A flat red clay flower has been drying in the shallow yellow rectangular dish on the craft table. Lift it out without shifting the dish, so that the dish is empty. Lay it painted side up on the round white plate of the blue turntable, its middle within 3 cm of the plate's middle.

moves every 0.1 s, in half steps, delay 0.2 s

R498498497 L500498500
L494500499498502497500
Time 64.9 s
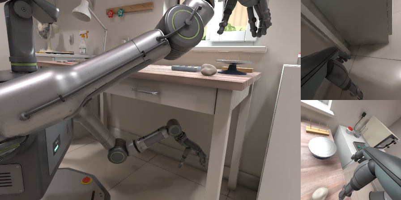C513 R576473419500600500598500518114t518487647i525624648m505625649r485625645l467623622e515483371 L563642480500600500402500482114t518513647i525376648m505376649r485375645l467377622e461623477

L484502499494506492500
L468504496488512487500
L451504494481516481500
L436500487476520478500
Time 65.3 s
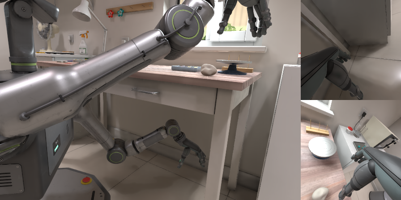C513 R576473419500600500598500518114t518487647i525624648m505625649r485625645l467623622e515483371 L561642480504600497401503485114t518513647i525376648m505376649r485375645l467377622e457625479

L421498481472522476500
L408494473470524475500
L398490465468524476500
L389484460467524479500
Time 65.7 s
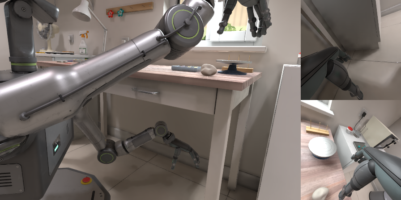C513 R576473419500600500598500518114t518487647i525624648m505625649r485625645l467623622e515483371 L550642476516597482401515496114t518513647i525376648m505375649r485375645l467377622e439630487

L381480453467524482500
L379478450468524484500
L378476448467522485500
L379474447468520486500
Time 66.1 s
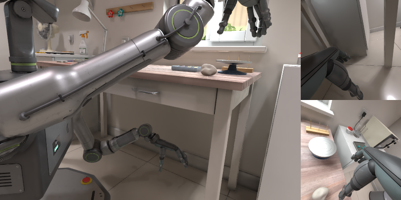C513 R576473419500600500598500518114t518487647i525624648m505625649r485625645l467623622e515483371 L531639468523590462404527506114t518513647i525376648m505375649r485375645l467377622e417633493

L379472450467520489500
L379470447469518491500
L381468448470518492500
L381466448471516494500
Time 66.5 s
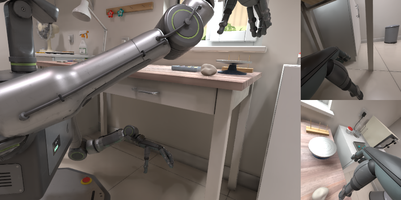C513 R576473419500600500598500518114t518487647i525624648m505625649r485625645l467623622e515483371 L511634458524579444407536511114t518513647i525376648m505375649r485375645l467377622e396632496

L381466448472514496500
L379466450472514496500
L379464450472512496500
L380464451472510496500
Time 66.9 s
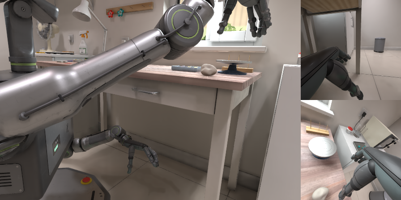C513 R576473419500600500598500518114t518487647i525624648m505625649r485625645l467623622e515483371 L490628449522568431410541512114t518513647i525376648m505375649r485375645l467377622e376630495

L382464450473508497500
L380466451475508496500
L379466450475506496500
L378472448479504495500
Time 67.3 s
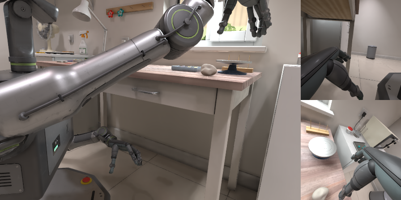C513 R576473419500600500598500518114t518487647i525624648m505625649r485625645l467623622e516483371 L470622440520557420411545510114t518513647i525376648m505375649r485375645l467377622e355624489

L378476445481502494500
L381488446488500494500
L387500444494496492500
L403512449500496493500
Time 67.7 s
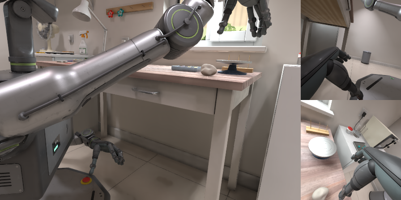C513 R576473419500600500598500518114t518487647i525624648m505625649r485625645l467623622e515483371 L449617431521547414413549505114t518513647i525376648m505375649r485375645l467377622e333615475

L424520454504496492500
L451518467
L474512482503500498500
L490504493502502499500
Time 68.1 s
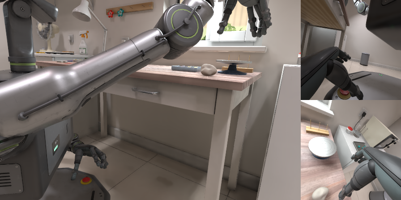C513 R576473419500600500598500518114t518487647i525624648m505625649r485625645l467623622e515483371 L435620423526546415415553503114t518513647i525376648m505375649r485375645l467377622e319606454

hold
hold
L500500500
R499496498 L500498500
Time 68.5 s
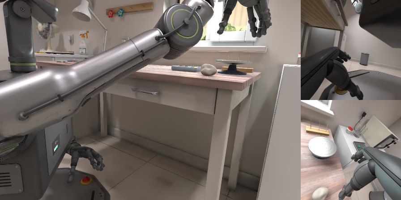C513 R576473419500600500598500518114t518487647i525624648m505625649r485625645l467623622e515483371 L434620423526547415416554504114t518513647i525376648m505375649r485375645l467377622e319605452

R499488498e500492500 L500490500e501492502
R499478498e500480500 L499478498e500480500
R498466497e502470499 L499466498e502468499
R498456497e500460500 L499456498e500458500
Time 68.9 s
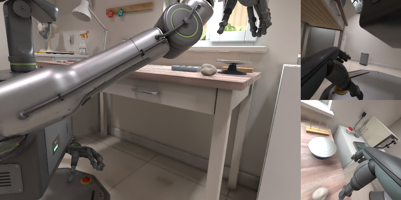C513 R576472419500600500598500518114t518487647i525624648m505625649r485625645l467623622e515481371 L434619423526547415416554504114t518513647i525376648m505375649r485375645l467377622e319604452

R499446498e497446500 L500446500e500452503
R499434498e493432500 L500436500e499446506
R499432498e490430500 L500434500e499444506
R498436497e494436499 L499438498e500444503
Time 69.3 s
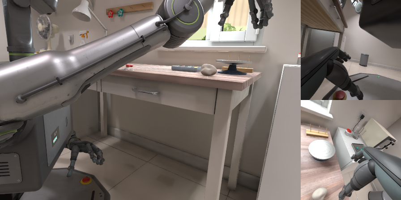C513 R576464419500600500598500518114t518487647i525624648m505625649r485625645l467623622e515473371 L434610423526547415416553504114t518513647i525376648m505375649r485375645l467377622e319596453

R498444497e500446500 L499444498e500446500
R499446498e502450499 L500448500e500448500
R499444498e500448500 L500446500e500446500
R499442498e500446500 L500444500e500446500
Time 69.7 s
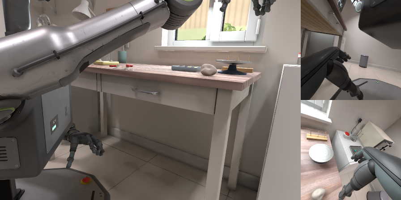C513 R576453419500600500598500518114t518487647i525624648m505625649r485625645l467623622e514462371 L434600423526547415416554504114t518513647i525376648m505375649r485375645l467377622e319587453

R498442497e500444500 L499442498e500444500
R498444497e502448499 L499446498e502446499
R498444497e502448499 L499446498e500446500
R499444498e500446500 L499444498e500446500
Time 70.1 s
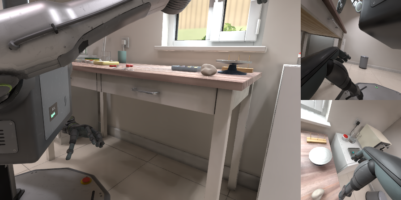C513 R576444419500600500598500518114t518487647i525624648m505625649r485625645l467623622e514453371 L434591423526547415416554504114t518513647i525376648m505375649r485375645l467377622e319577453

R499446498e500448500 L499444498e500446500
R498444497e500446500 L499446498e500448500
R498444497e500446500 L500446500e501448502
R498444497e500446500 L500446500e501448502
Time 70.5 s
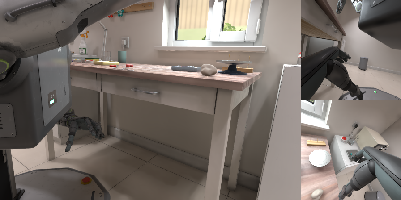C513 R576435419500600500598500518114t518487647i525624648m505625649r485625645l467623622e514444371 L434582423526547415416554504114t518513647i525376648m505375649r485375645l467377622e318568453

R498444497e500448500 L500446500e501448502
R499448498e503450500 L499448498e502448499
R499444498e500446500 L499444498e500448500
R499446498e500448500 L499444498e502446499
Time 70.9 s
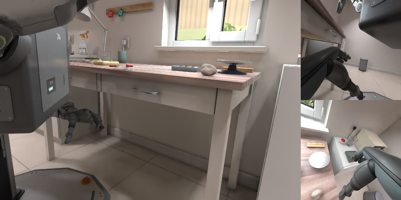C513 R576426419500600500598500518114t518487647i525624648m505625649r485625645l467623622e514434371 L434573423526547415416554504114t518513647i525376648m505375649r485375645l467377622e319559453

R498442497e500446500 L499444498e500446500
R498444497e502446499 L499444498e500446500
R498448497e503452500 L499448498e502448499
R498456497e507462500 L499456498e502450496
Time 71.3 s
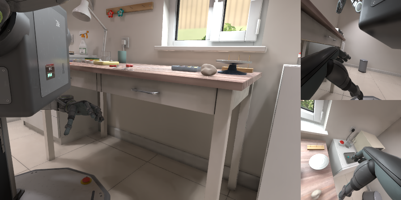C513 R576416419500600500598500518114t518487647i525624648m505625649r485625645l467623622e514425371 L434563423526547415416554504114t518513647i525376648m505375649r485375645l467377622e319549453

R498466497e510474500 L499468498e504460495
R498478497e506482501 L499480498e502474496
hold
R499496498
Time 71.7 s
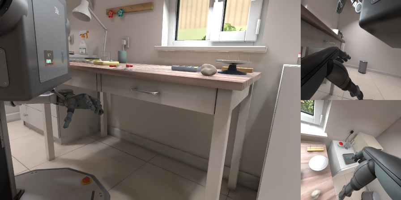C513 R576410419500600500598500518114t518487647i525624648m505625649r485625645l467623622e516420371 L434557423526547415416554504114t518513647i525376648m505375649r485375645l467377622e319542452

L500496500
hold
R498496497
hold
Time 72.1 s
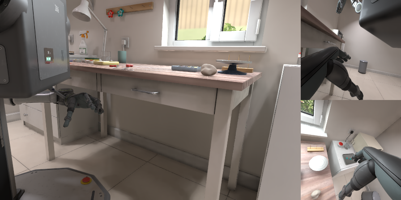C513 R576410419500600500598500518114t518487647i525624648m505625649r485625645l467623622e515419371 L434557423526547415416554504114t518513647i525376648m505375649r485375645l467377622e319542452

R498494497 L499496498
R498490497e500492500 L499490498e502492499
R498480497e500484500 L499480498e502482499
R498468497e502472499 L499468498e502470499
R498458497e500460500 L499458498e502460499
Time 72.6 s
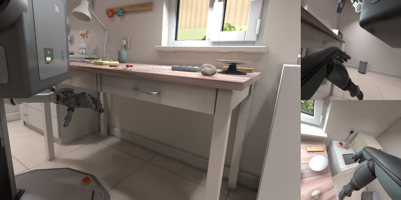C513 R576409419500600500598500518114t518487647i525624648m505625649r485625645l467623622e515418371 L434556423526547415416554504114t518513647i525376648m505375649r485375645l467377622e319540452

R498448497e497448500 L499448498e500452500
R498436497e493436500 L499438498e498446504
R498430497e490426500 L499432498e498444507
R498434497e493432500 L499436498e499444506
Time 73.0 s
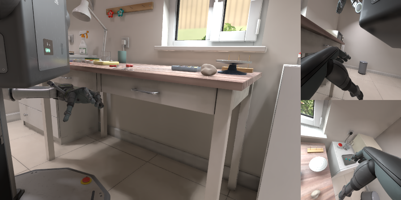C513 R576402419500600500598501518114t518487647i525624648m505625649r485625645l467623622e515410371 L434549423526547415416554504114t518513647i525376648m505375649r485375645l467377622e319533453

R498440497e497442500 L499442498e501446502
R498446497e503450500 L499446498e502448499
R499446496e500448500 L499446498e502448499
R498444497e498444501 L499444498e501448502
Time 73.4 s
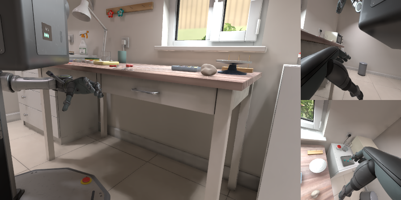C513 R576391419500600500598500518114t518487647i525624648m505625649r485625645l467623622e514399371 L434538423526547415416554504114t518513647i525376648m505375649r485375645l467377622e319523453

R498444497e498446501 L499446498e501448502
R498442497e498446501 L499444498e501448502
R498446497e503450500 L499448498e502448499
R498446497e500448500 L499446498e500448500
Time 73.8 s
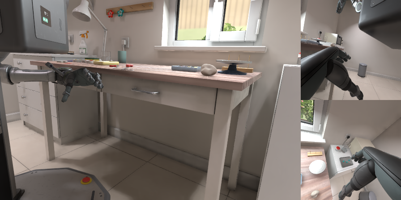C513 R576382419500600500598500518114t518487647i525624648m505625649r485625645l467623622e514390371 L434529423526547415416554504114t518513647i525376648m505375649r485375645l467377622e318514453

R498448497e500450500 L499448498e500448500
R498446497e498446501 L499446498e501450502
R498446497e500448500 L499448498e501450502
R498446497e500448500 L499446498e501450502
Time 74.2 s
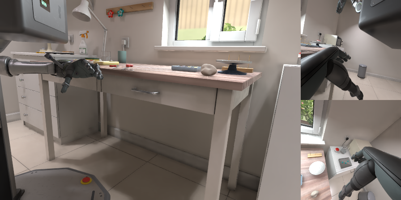C513 R576373419500600500598500518114t518487647i525624648m505625649r485625645l467623622e514381371 L434520423526547415416554504114t518513647i525376648m505375649r485375645l467377622e318505453

R498446497e500448500 L499446498e501450502
R498446497e500448500 L499446498e501450502
R498444497e498446501 L499446498e501448502
R498444497e500448500 L499446498e502448499
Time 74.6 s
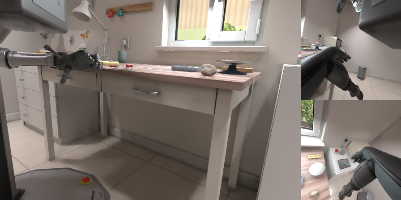C513 R576364419500600500598500518114t518487647i525624648m505625649r485625645l467623622e514372371 L434511423526547415416554504114t518513647i525376648m505375649r485375645l467377622e318496453

R498442497e500444500 L499444498e501446502
R498444497e500446500 L499444498e502446499
R498446497e501448502 L499446498e502446499
R498452497e506458501 L499452498e502448496
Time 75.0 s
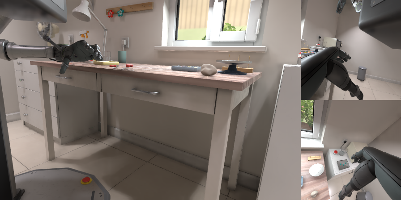C513 R576355419500600500598500518114t518487647i525624648m505625649r485625645l467623622e514362371 L434502423526547415416554504114t518513647i525376648m505375649r485375645l467377622e319487453

R498462497e510468500 L499462498e504456495
R498472497e507478500 L499472498e502470496
hold
hold
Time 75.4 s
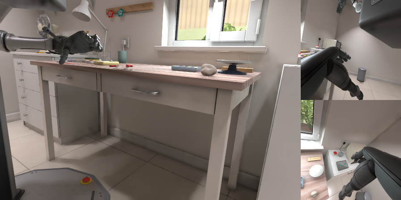C513 R576347419500600500598500518114t518487647i525624648m505625649r485625645l467623622e516356371 L434494423526547416416554504114t518513647i525376648m505375649r485375645l467377622e319478452

hold
hold
Li499500500m500506500r500501500
Li497500500m500534495r500521501l500507503
Li495500500m501563470r501556487l503537507
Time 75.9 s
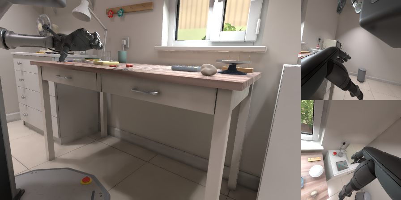C513 R576346419500600500598500518114t518487647i525624648m505625649r485625645l467623622e516356371 L434493423526547415416554504114t518513647i525376648m505376649r485375645l467377622e319478452

Li494500500m502561449r503574452l508570486
Lm503537447r503552439l508568453
Lr501521453l504537446
Lr501503481l501507462
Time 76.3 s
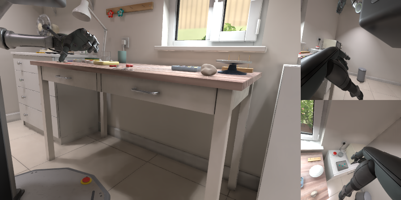C513 R576346419500600500598500518114t518487647i525624648m505625649r485625645l467623622e516356371 L434493423526547415416554504085t518513647i519377648m506443610r487444616l473433622e319478452

Lm500501496r500501496l501499489
Lt500499500i500507501r501500494l501500495
L490496503502506499500t500496501i500510501m500500499r500499495
L478492511504514495500t500492501i500512501
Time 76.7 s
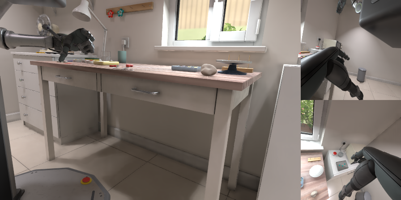C513 R576346419500600500598500518114t518487647i525624648m505625649r485625645l467623622e516356371 L434493423526547415416554504082t518513647i518376648m507448589r488453584l475454574e319478452

L463488524504524492500t500490501i500510501
L454484539505532489500t500489500
L449482549505538489500t500489500i500506500
L449478559506540491500t500490500
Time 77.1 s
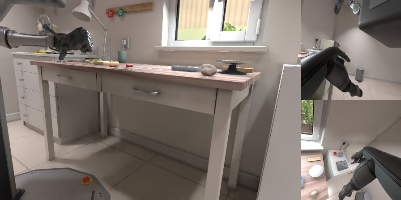C513 R576346419500600500598500518114t518487647i525624648m505625649r485625645l467623622e515356371 L430492425520548414418556512066t518503648i518391649m507448588r488452579l475454571e318474467

L457474566506538491500t500495500i500504500
L463472572506538491500t500499500i500501500
L471472576507536492500t500493500i500509500m500500499r500500498l500500499
L479470580509534491500t500499500i500501500m499500500r500500499l500499500
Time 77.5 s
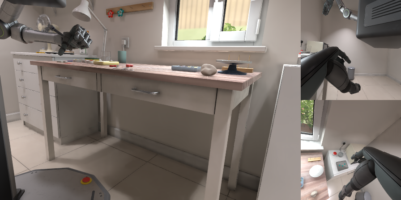C513 R576346420500600500598500518114t518487647i525624648m505625649r485625645l467623622e516356371 L421488436503550413426560532053t518493648i518396649m508448588r488452579l475454571e322463499

L487468584511532492500t500495500i500504500m500500499
L498466586513530491500t500502500i500496500m500500501r500500501l500500501
L506464587513530491500
L515464588515528489500
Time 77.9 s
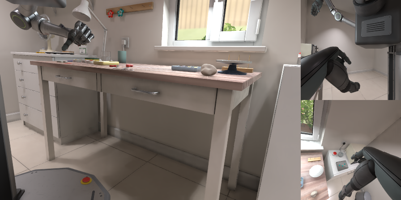C513 R576346420500600500598500518114t518487647i525624648m505625649r485625645l467623622e516356371 L417484450488555417438561549048t518490648i518400649m507448588r488452578l475453571e334444526

L523464590518528487500
L532466591521526485500
L537470592526526481500
L542474591526526478500
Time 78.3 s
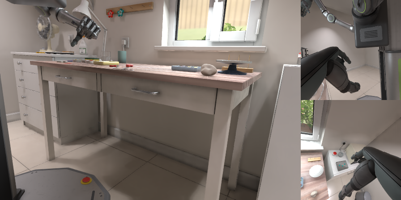C513 R576346419500600500598500518114t518487647i525624648m505625649r485625645l467623622e516356371 L420478466479564426451559564051t518491648i518397649m507448589r488452579l474454571e353421545

L543480590530526476500
L542486588528524474500
L538492586530524473500
L532498585528524474500
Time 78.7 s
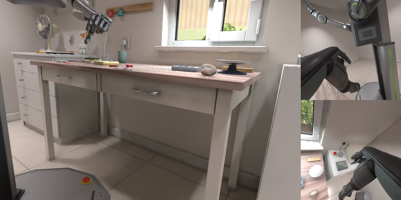C513 R576346419500600500598500518114t518487647i525624648m505625649r485625645l467623622e516356371 L427475483478577440469553579051t518491648i518397649m507448589r488452579l474454571e371398552

L527504584530526473500
L522508585530526476500
L518514589531526475500
L513518592531526478500
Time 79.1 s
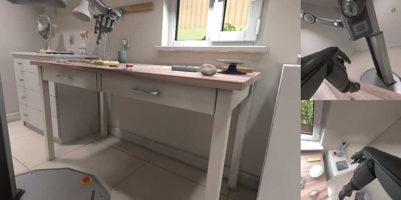C513 R576346419500600500598500518114t518487647i525624648m505625649r485625645l467623622e516356371 L434476499484589457489542590051t518491648i518397649m507448589r488452579l474454571e383385553

L504524596531526478500e531464495
L499528600532526479500e519478496
L491532603533528481500e513484498
L485534602533526484500e494506502
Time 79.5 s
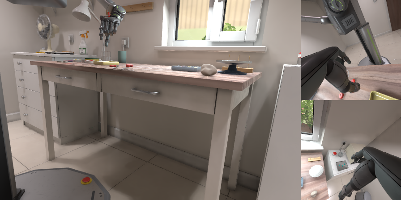C513 R576346419500600500598500518114t518487647i525624648m505625649r485625645l467623622e516356371 L437481516491596475508526596051t518491648i518397649m507448589r488452579l474454571e388379552

L481532593531524488500e488514501
L479528577526518491500e482520503
L482520553518512494500e485518503
L487508527e488514501
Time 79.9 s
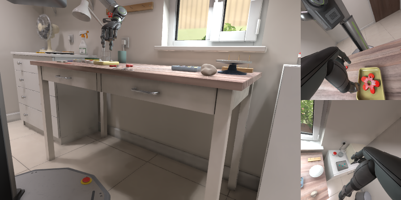C513 R576346419500600500598500518114t518487647i525624648m505625649r485625645l467623622e516356371 L436487534498600493524507597051t518491648i518397649m507448589r488452579l474454571e386380552

Le494510502
hold
hold
hold
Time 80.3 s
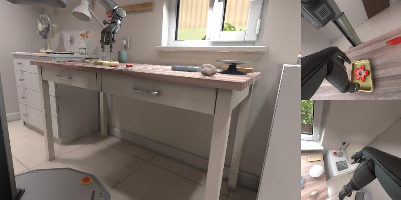C513 R576346419500600500598500518114t518487647i525624648m505625649r485625645l467623622e516356371 L435490540500600499528501596051t518491648i518397649m507448589r488452579l474454571e386381552

hold
L491508494500502500500t500498500i500501500
L489522491500504500500t500497500i500503500l500500499
L487542489500506500500t499500500i499500500
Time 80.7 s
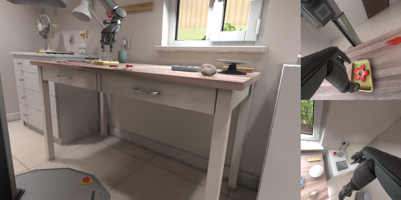C513 R576346419500600500598500518114t518487647i525624648m505625649r485625645l467623622e516356371 L435490540500600499528501596051t518491648i518397649m507448589r488452579l474454571e385383553

L486554491503508500500t500499500i500501500
L490564490t500490500i500510500m500500498r500500498l501500499
L494564492501506502500t500498500i500502500m500500499r500500499l501500500
L498556494t500490499i500510499m500500498r500500498l501500499
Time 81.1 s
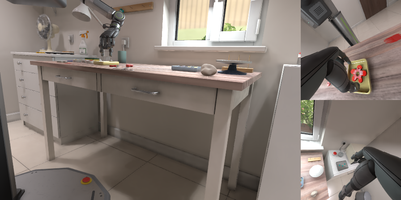C513 R576346420500600500598500518114t518487647i525624648m505625649r485625645l467623622e516356371 L433499539500600499532501595046t518488648i518400649m507448588r488452579l474454570e373406553

L498542497500502500500t500504500i500495500m500500501r500500501l500500501
L498526497t500504500i500496500
L498512497
Lt500503500
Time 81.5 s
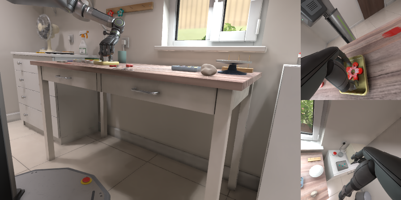C513 R576346419500600500598500518114t518487647i525624648m505625649r485625645l467623622e516356371 L433507538499600499534501594043t518486648i518402649m507448588r488452578l475454571e370423552

hold
Lt500503500
Lt499503500
Lt500497500i500503500
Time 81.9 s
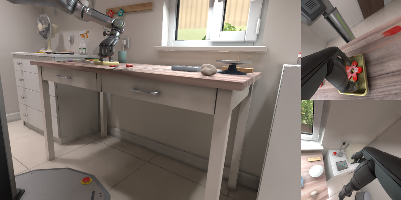C513 R576346419500600500598500518114t518487647i525624648m505625649r485625645l467623622e516356371 L433508538500600500534500594045t518487648i518400649m507448588r488452579l474454571e370423551

Lt500495500i500505500
hold
L499500498i500505500
Lt500495500i500505500
Li500505500
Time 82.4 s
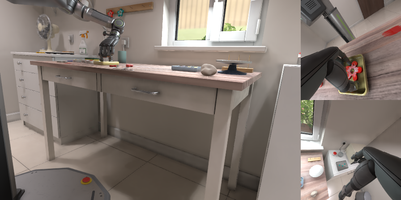C513 R576346419500600500598500518114t518487647i525624648m505625649r485625645l467623622e516356371 L433508538500600500534500594042t518485648i518403649m507448588r488452579l474454571e370423551

Lt499495500i500505500
Li500505500
L497498500i500505500
Lt500499500i500501500
L497500500t500496499i501505499m500500499r500500499l500500499
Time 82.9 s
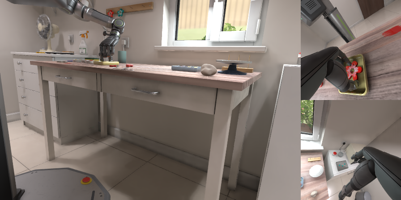C513 R576346419500600500598500518114t518487647i525624648m505625649r485625645l467623622e516356371 L433507538500600500534500594037t518483648i517408649m507448588r488452579l474454571e370423551

Lt501493499i501507499m500500496r500500496l501500497
hold
Lm500500496r500500496l501499497
Lm500500496r500500496l501499497
Lm500500496
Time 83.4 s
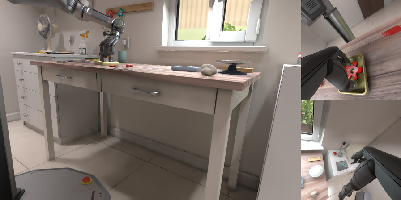C513 R576346419500600500598500518114t518487647i525624648m505625649r485625645l467623622e516356371 L433508538500600500534500594036t518482648i518409649m507448584r488453575l475453568e370423551

Lm500500496r500500497l500500497
Lm500500496r500499497l500500497
L498492497
L498478497i501507500m500499497l500499498
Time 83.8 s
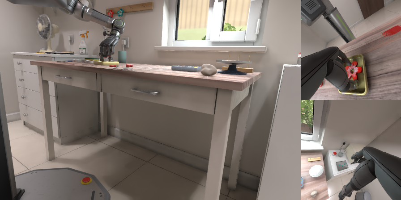C513 R576346419500600500598500518114t518487647i525624648m505625649r485625645l467623622e516356371 L433508538500600500534500594036t518482648i518408649m507448579r489452571l475452564e370423551

L504454495t500493500r499498498
L513428491
L528406484500498500500
L545394477500496500500
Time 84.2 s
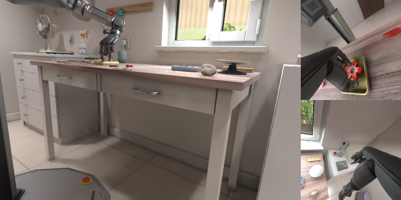C513 R576346420500600500598500518114t518487647i525624648m505625649r485625645l467623622e516356371 L434502538500600500534501594036t518482648i518409649m507447576r488450569l474452562e372415553

L562400470500492500500
L574420463500488500500
L582442460499486498500
L585464458499486498500
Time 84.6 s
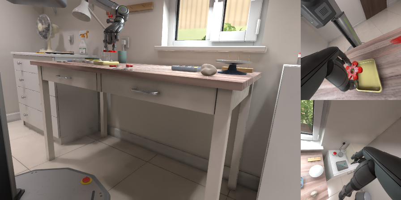C513 R576346419500600500598500518114t518487647i525624648m505625649r485625645l467623622e516356371 L443486534499600500530500595036t518482648i518409650m507447576r488450568l474451562e380399555

L588480458499484498500
L595492453499484498500
L607496449500480500500
L618498444500478500500
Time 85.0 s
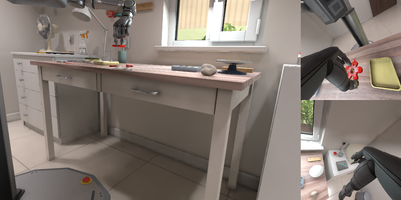C513 R576346420500600500598500518114t518487647i525624648m505625649r485625645l467623622e516356371 L458481527499600500521501598036t518482648i518409650m507447576r488450568l474451562e387421556

L622498440500476500500
L622498440499476498500
L622496440500474497500
L621496442500474497500
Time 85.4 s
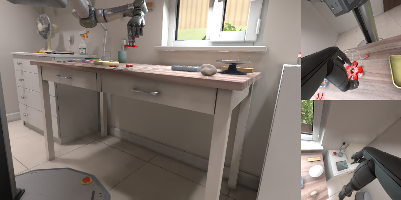C513 R576346419500600500598500518114t518487647i525624648m505625649r485625645l467623622e516356371 L479481517499600499508501600036t518482648i518409650m507447576r488450568l474451562e406447550

L622496440502472499500t501493499l500499500
L622496440502472499500
L624496442502472499500
L622498443500472497500
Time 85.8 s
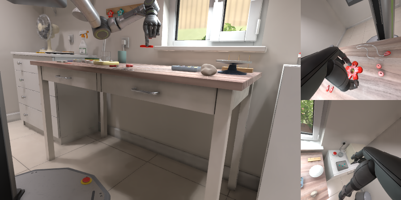C513 R576346419500600500598500518114t518487647i525624648m505625649r485625645l467623622e516356371 L500481508499600499492501600036t519482648i518409650m507447576r488450568l474451562e428461541

L622498443500472497500
L622498443500472497500
L622496443500472497500
L622498443500472497500
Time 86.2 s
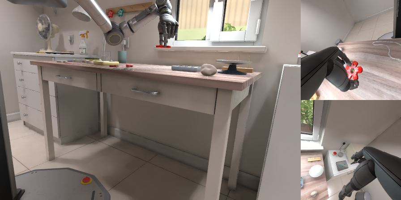C513 R576346419500600500598500518114t518487647i525624648m505625649r485625645l467623622e516356371 L522481498499600499476501597036t519482648i518409650m507447576r488450568l474451562e448468528

L622498443500472497500
L622498443502472496500
L622498443502474496500
L622498443502476496500
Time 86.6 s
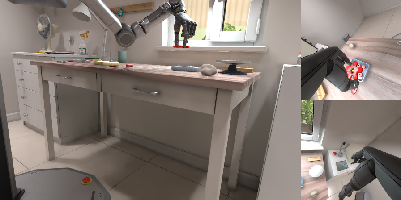C513 R576346419500600500598500518114t518487647i525624648m505625649r485625645l467623622e516356371 L543481489499600498460501592036t519482648i518409650m507447576r488450568l474451562e466469515

L622498443500476497500
L620500444500476497500
L622502446502478496500
L620508447502480496500
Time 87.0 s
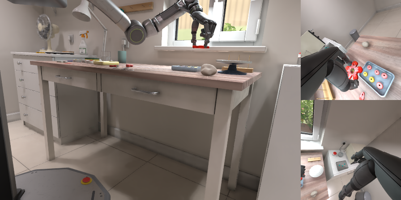C513 R576346419500600500598500518114t518487647i525624648m505625649r485625645l467623622e516356371 L564481479499600498447501585036t519482648i518409650m507447576r488450568l474451562e481465501

L614516449503482498500
L600522454502484496500
L580526464502486496500
L557524476502490496500
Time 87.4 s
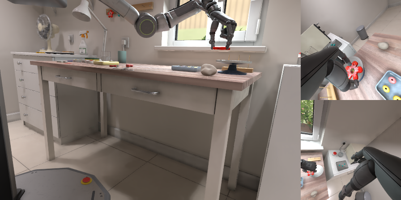C513 R576346419500600500598500518114t518487647i525624648m505625649r485625645l467623622e516356371 L584483469499600498438500579036t519482648i518409650m507447576r488450568l474451562e494457488

L530516490
hold
hold
hold
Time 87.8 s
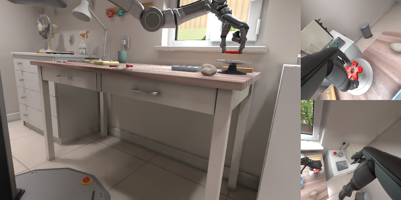C513 R576346419500600500598500518114t518487647i525624648m505625649r485625645l467623622e516356371 L592486466500600499435501576036t519482648i518409650m507447576r488450568l474451562e498453483

hold
hold
hold
L496494498
hold
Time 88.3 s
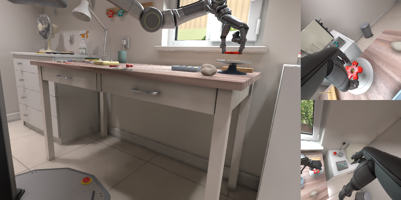C513 R576346419500600500598500518114t518487647i525624648m505625649r485625645l467623622e516356371 L592487467500600499435501576036t519482648i518409650m507447576r488450568l474451562e497454483

hold
hold
L504512495
L508526494
L510536493
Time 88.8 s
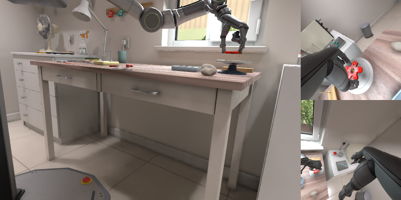C513 R576346419500600500598500518114t518487647i525624648m505625649r485625645l467623622e516356371 L592486467500600499435501576036t519482648i518409650m507447576r488450568l474451562e497454483

L506534495
L502524496
L498514497t501495500i500505499
L498506497t500498500i500502500
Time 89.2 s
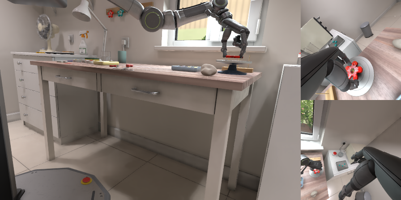C513 R576346419500600500598500518114t518487647i525624648m505625649r485625645l467623622e516356371 L594492466500600499435501576036t519482648i518409650m507447576r488450568l474451562e498454482

Lt500501500i500499500
hold
L498496497t500501500i500499500
L496484498t500501500i500499500
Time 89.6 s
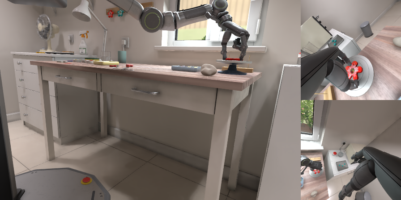C513 R576346419500600500598500518114t518487647i525624648m505625649r485625645l467623622e516356371 L594494466500600499435501576038t519483648i518408650m507447576r488450568l474451562e498455481

L496466498t500503500i500496500
L492436496t499506500i500492500m500501503r500501502l500501502
L487412492t499509500i500490500m500501507r500501505
L473398487t499511500i500489500m500500507l501503504
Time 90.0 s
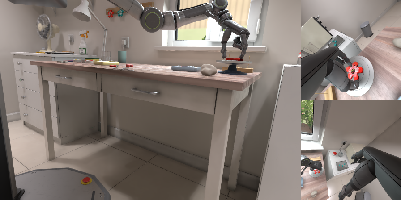C513 R576346420500600500598501518114t518487647i525624648m505625649r485625645l467623622e516356371 L594489466500600499435501576042t519486648i518404650m507447577r488450569l474451562e498454482

L464396484t500511500i500490500m500500507l501501503
L459410481t500511500i500490500m500500505r500500502
L461428481i500493500m500501504r500500502l500500502
L472458486r500500502l500500502
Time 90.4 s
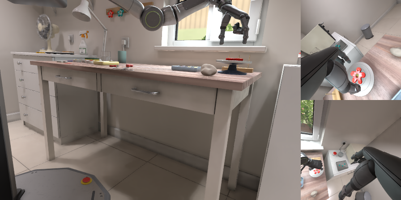C513 R576346419500600500598500518114t518487647i525624648m505625649r485625645l467623622e516356371 L589473464501600500435501576062t518499648i518390650m507448586r488451574l474453566e498452484

L485478493r500500502
Lr500500502l501500502
Lr500500502l501500502
hold
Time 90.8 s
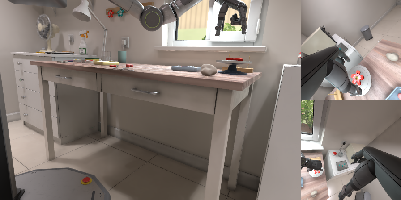C513 R576346419500600500598500518114t518487647i525624648m505625649r485625645l467623622e516356371 L586467462501600499435501576068t518503648i518386650m507449588r488451576l474453568e497452485

L498498497r500501502l500500502
hold
hold
hold
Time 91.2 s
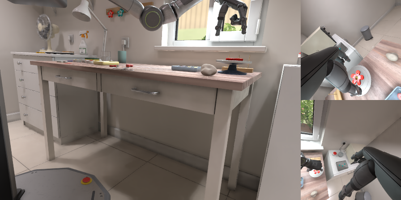C513 R576346419500600500598500518114t518487647i525624648m505625649r485625645l467623622e516356371 L586467462500600499435501576068t518503648i518386650m507449588r488452579l474453571e497452485

hold
hold
hold
hold
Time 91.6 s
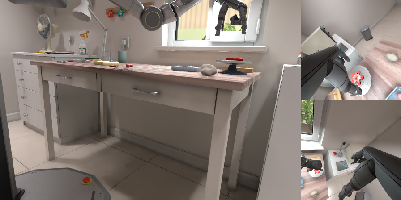C513 R576346419500600500598500518114t518487647i525624648m505625649r485625645l467623622e516356371 L586467462500600499435501576068t518503648i518386650m507449588r488452579l474453571e497452485

done
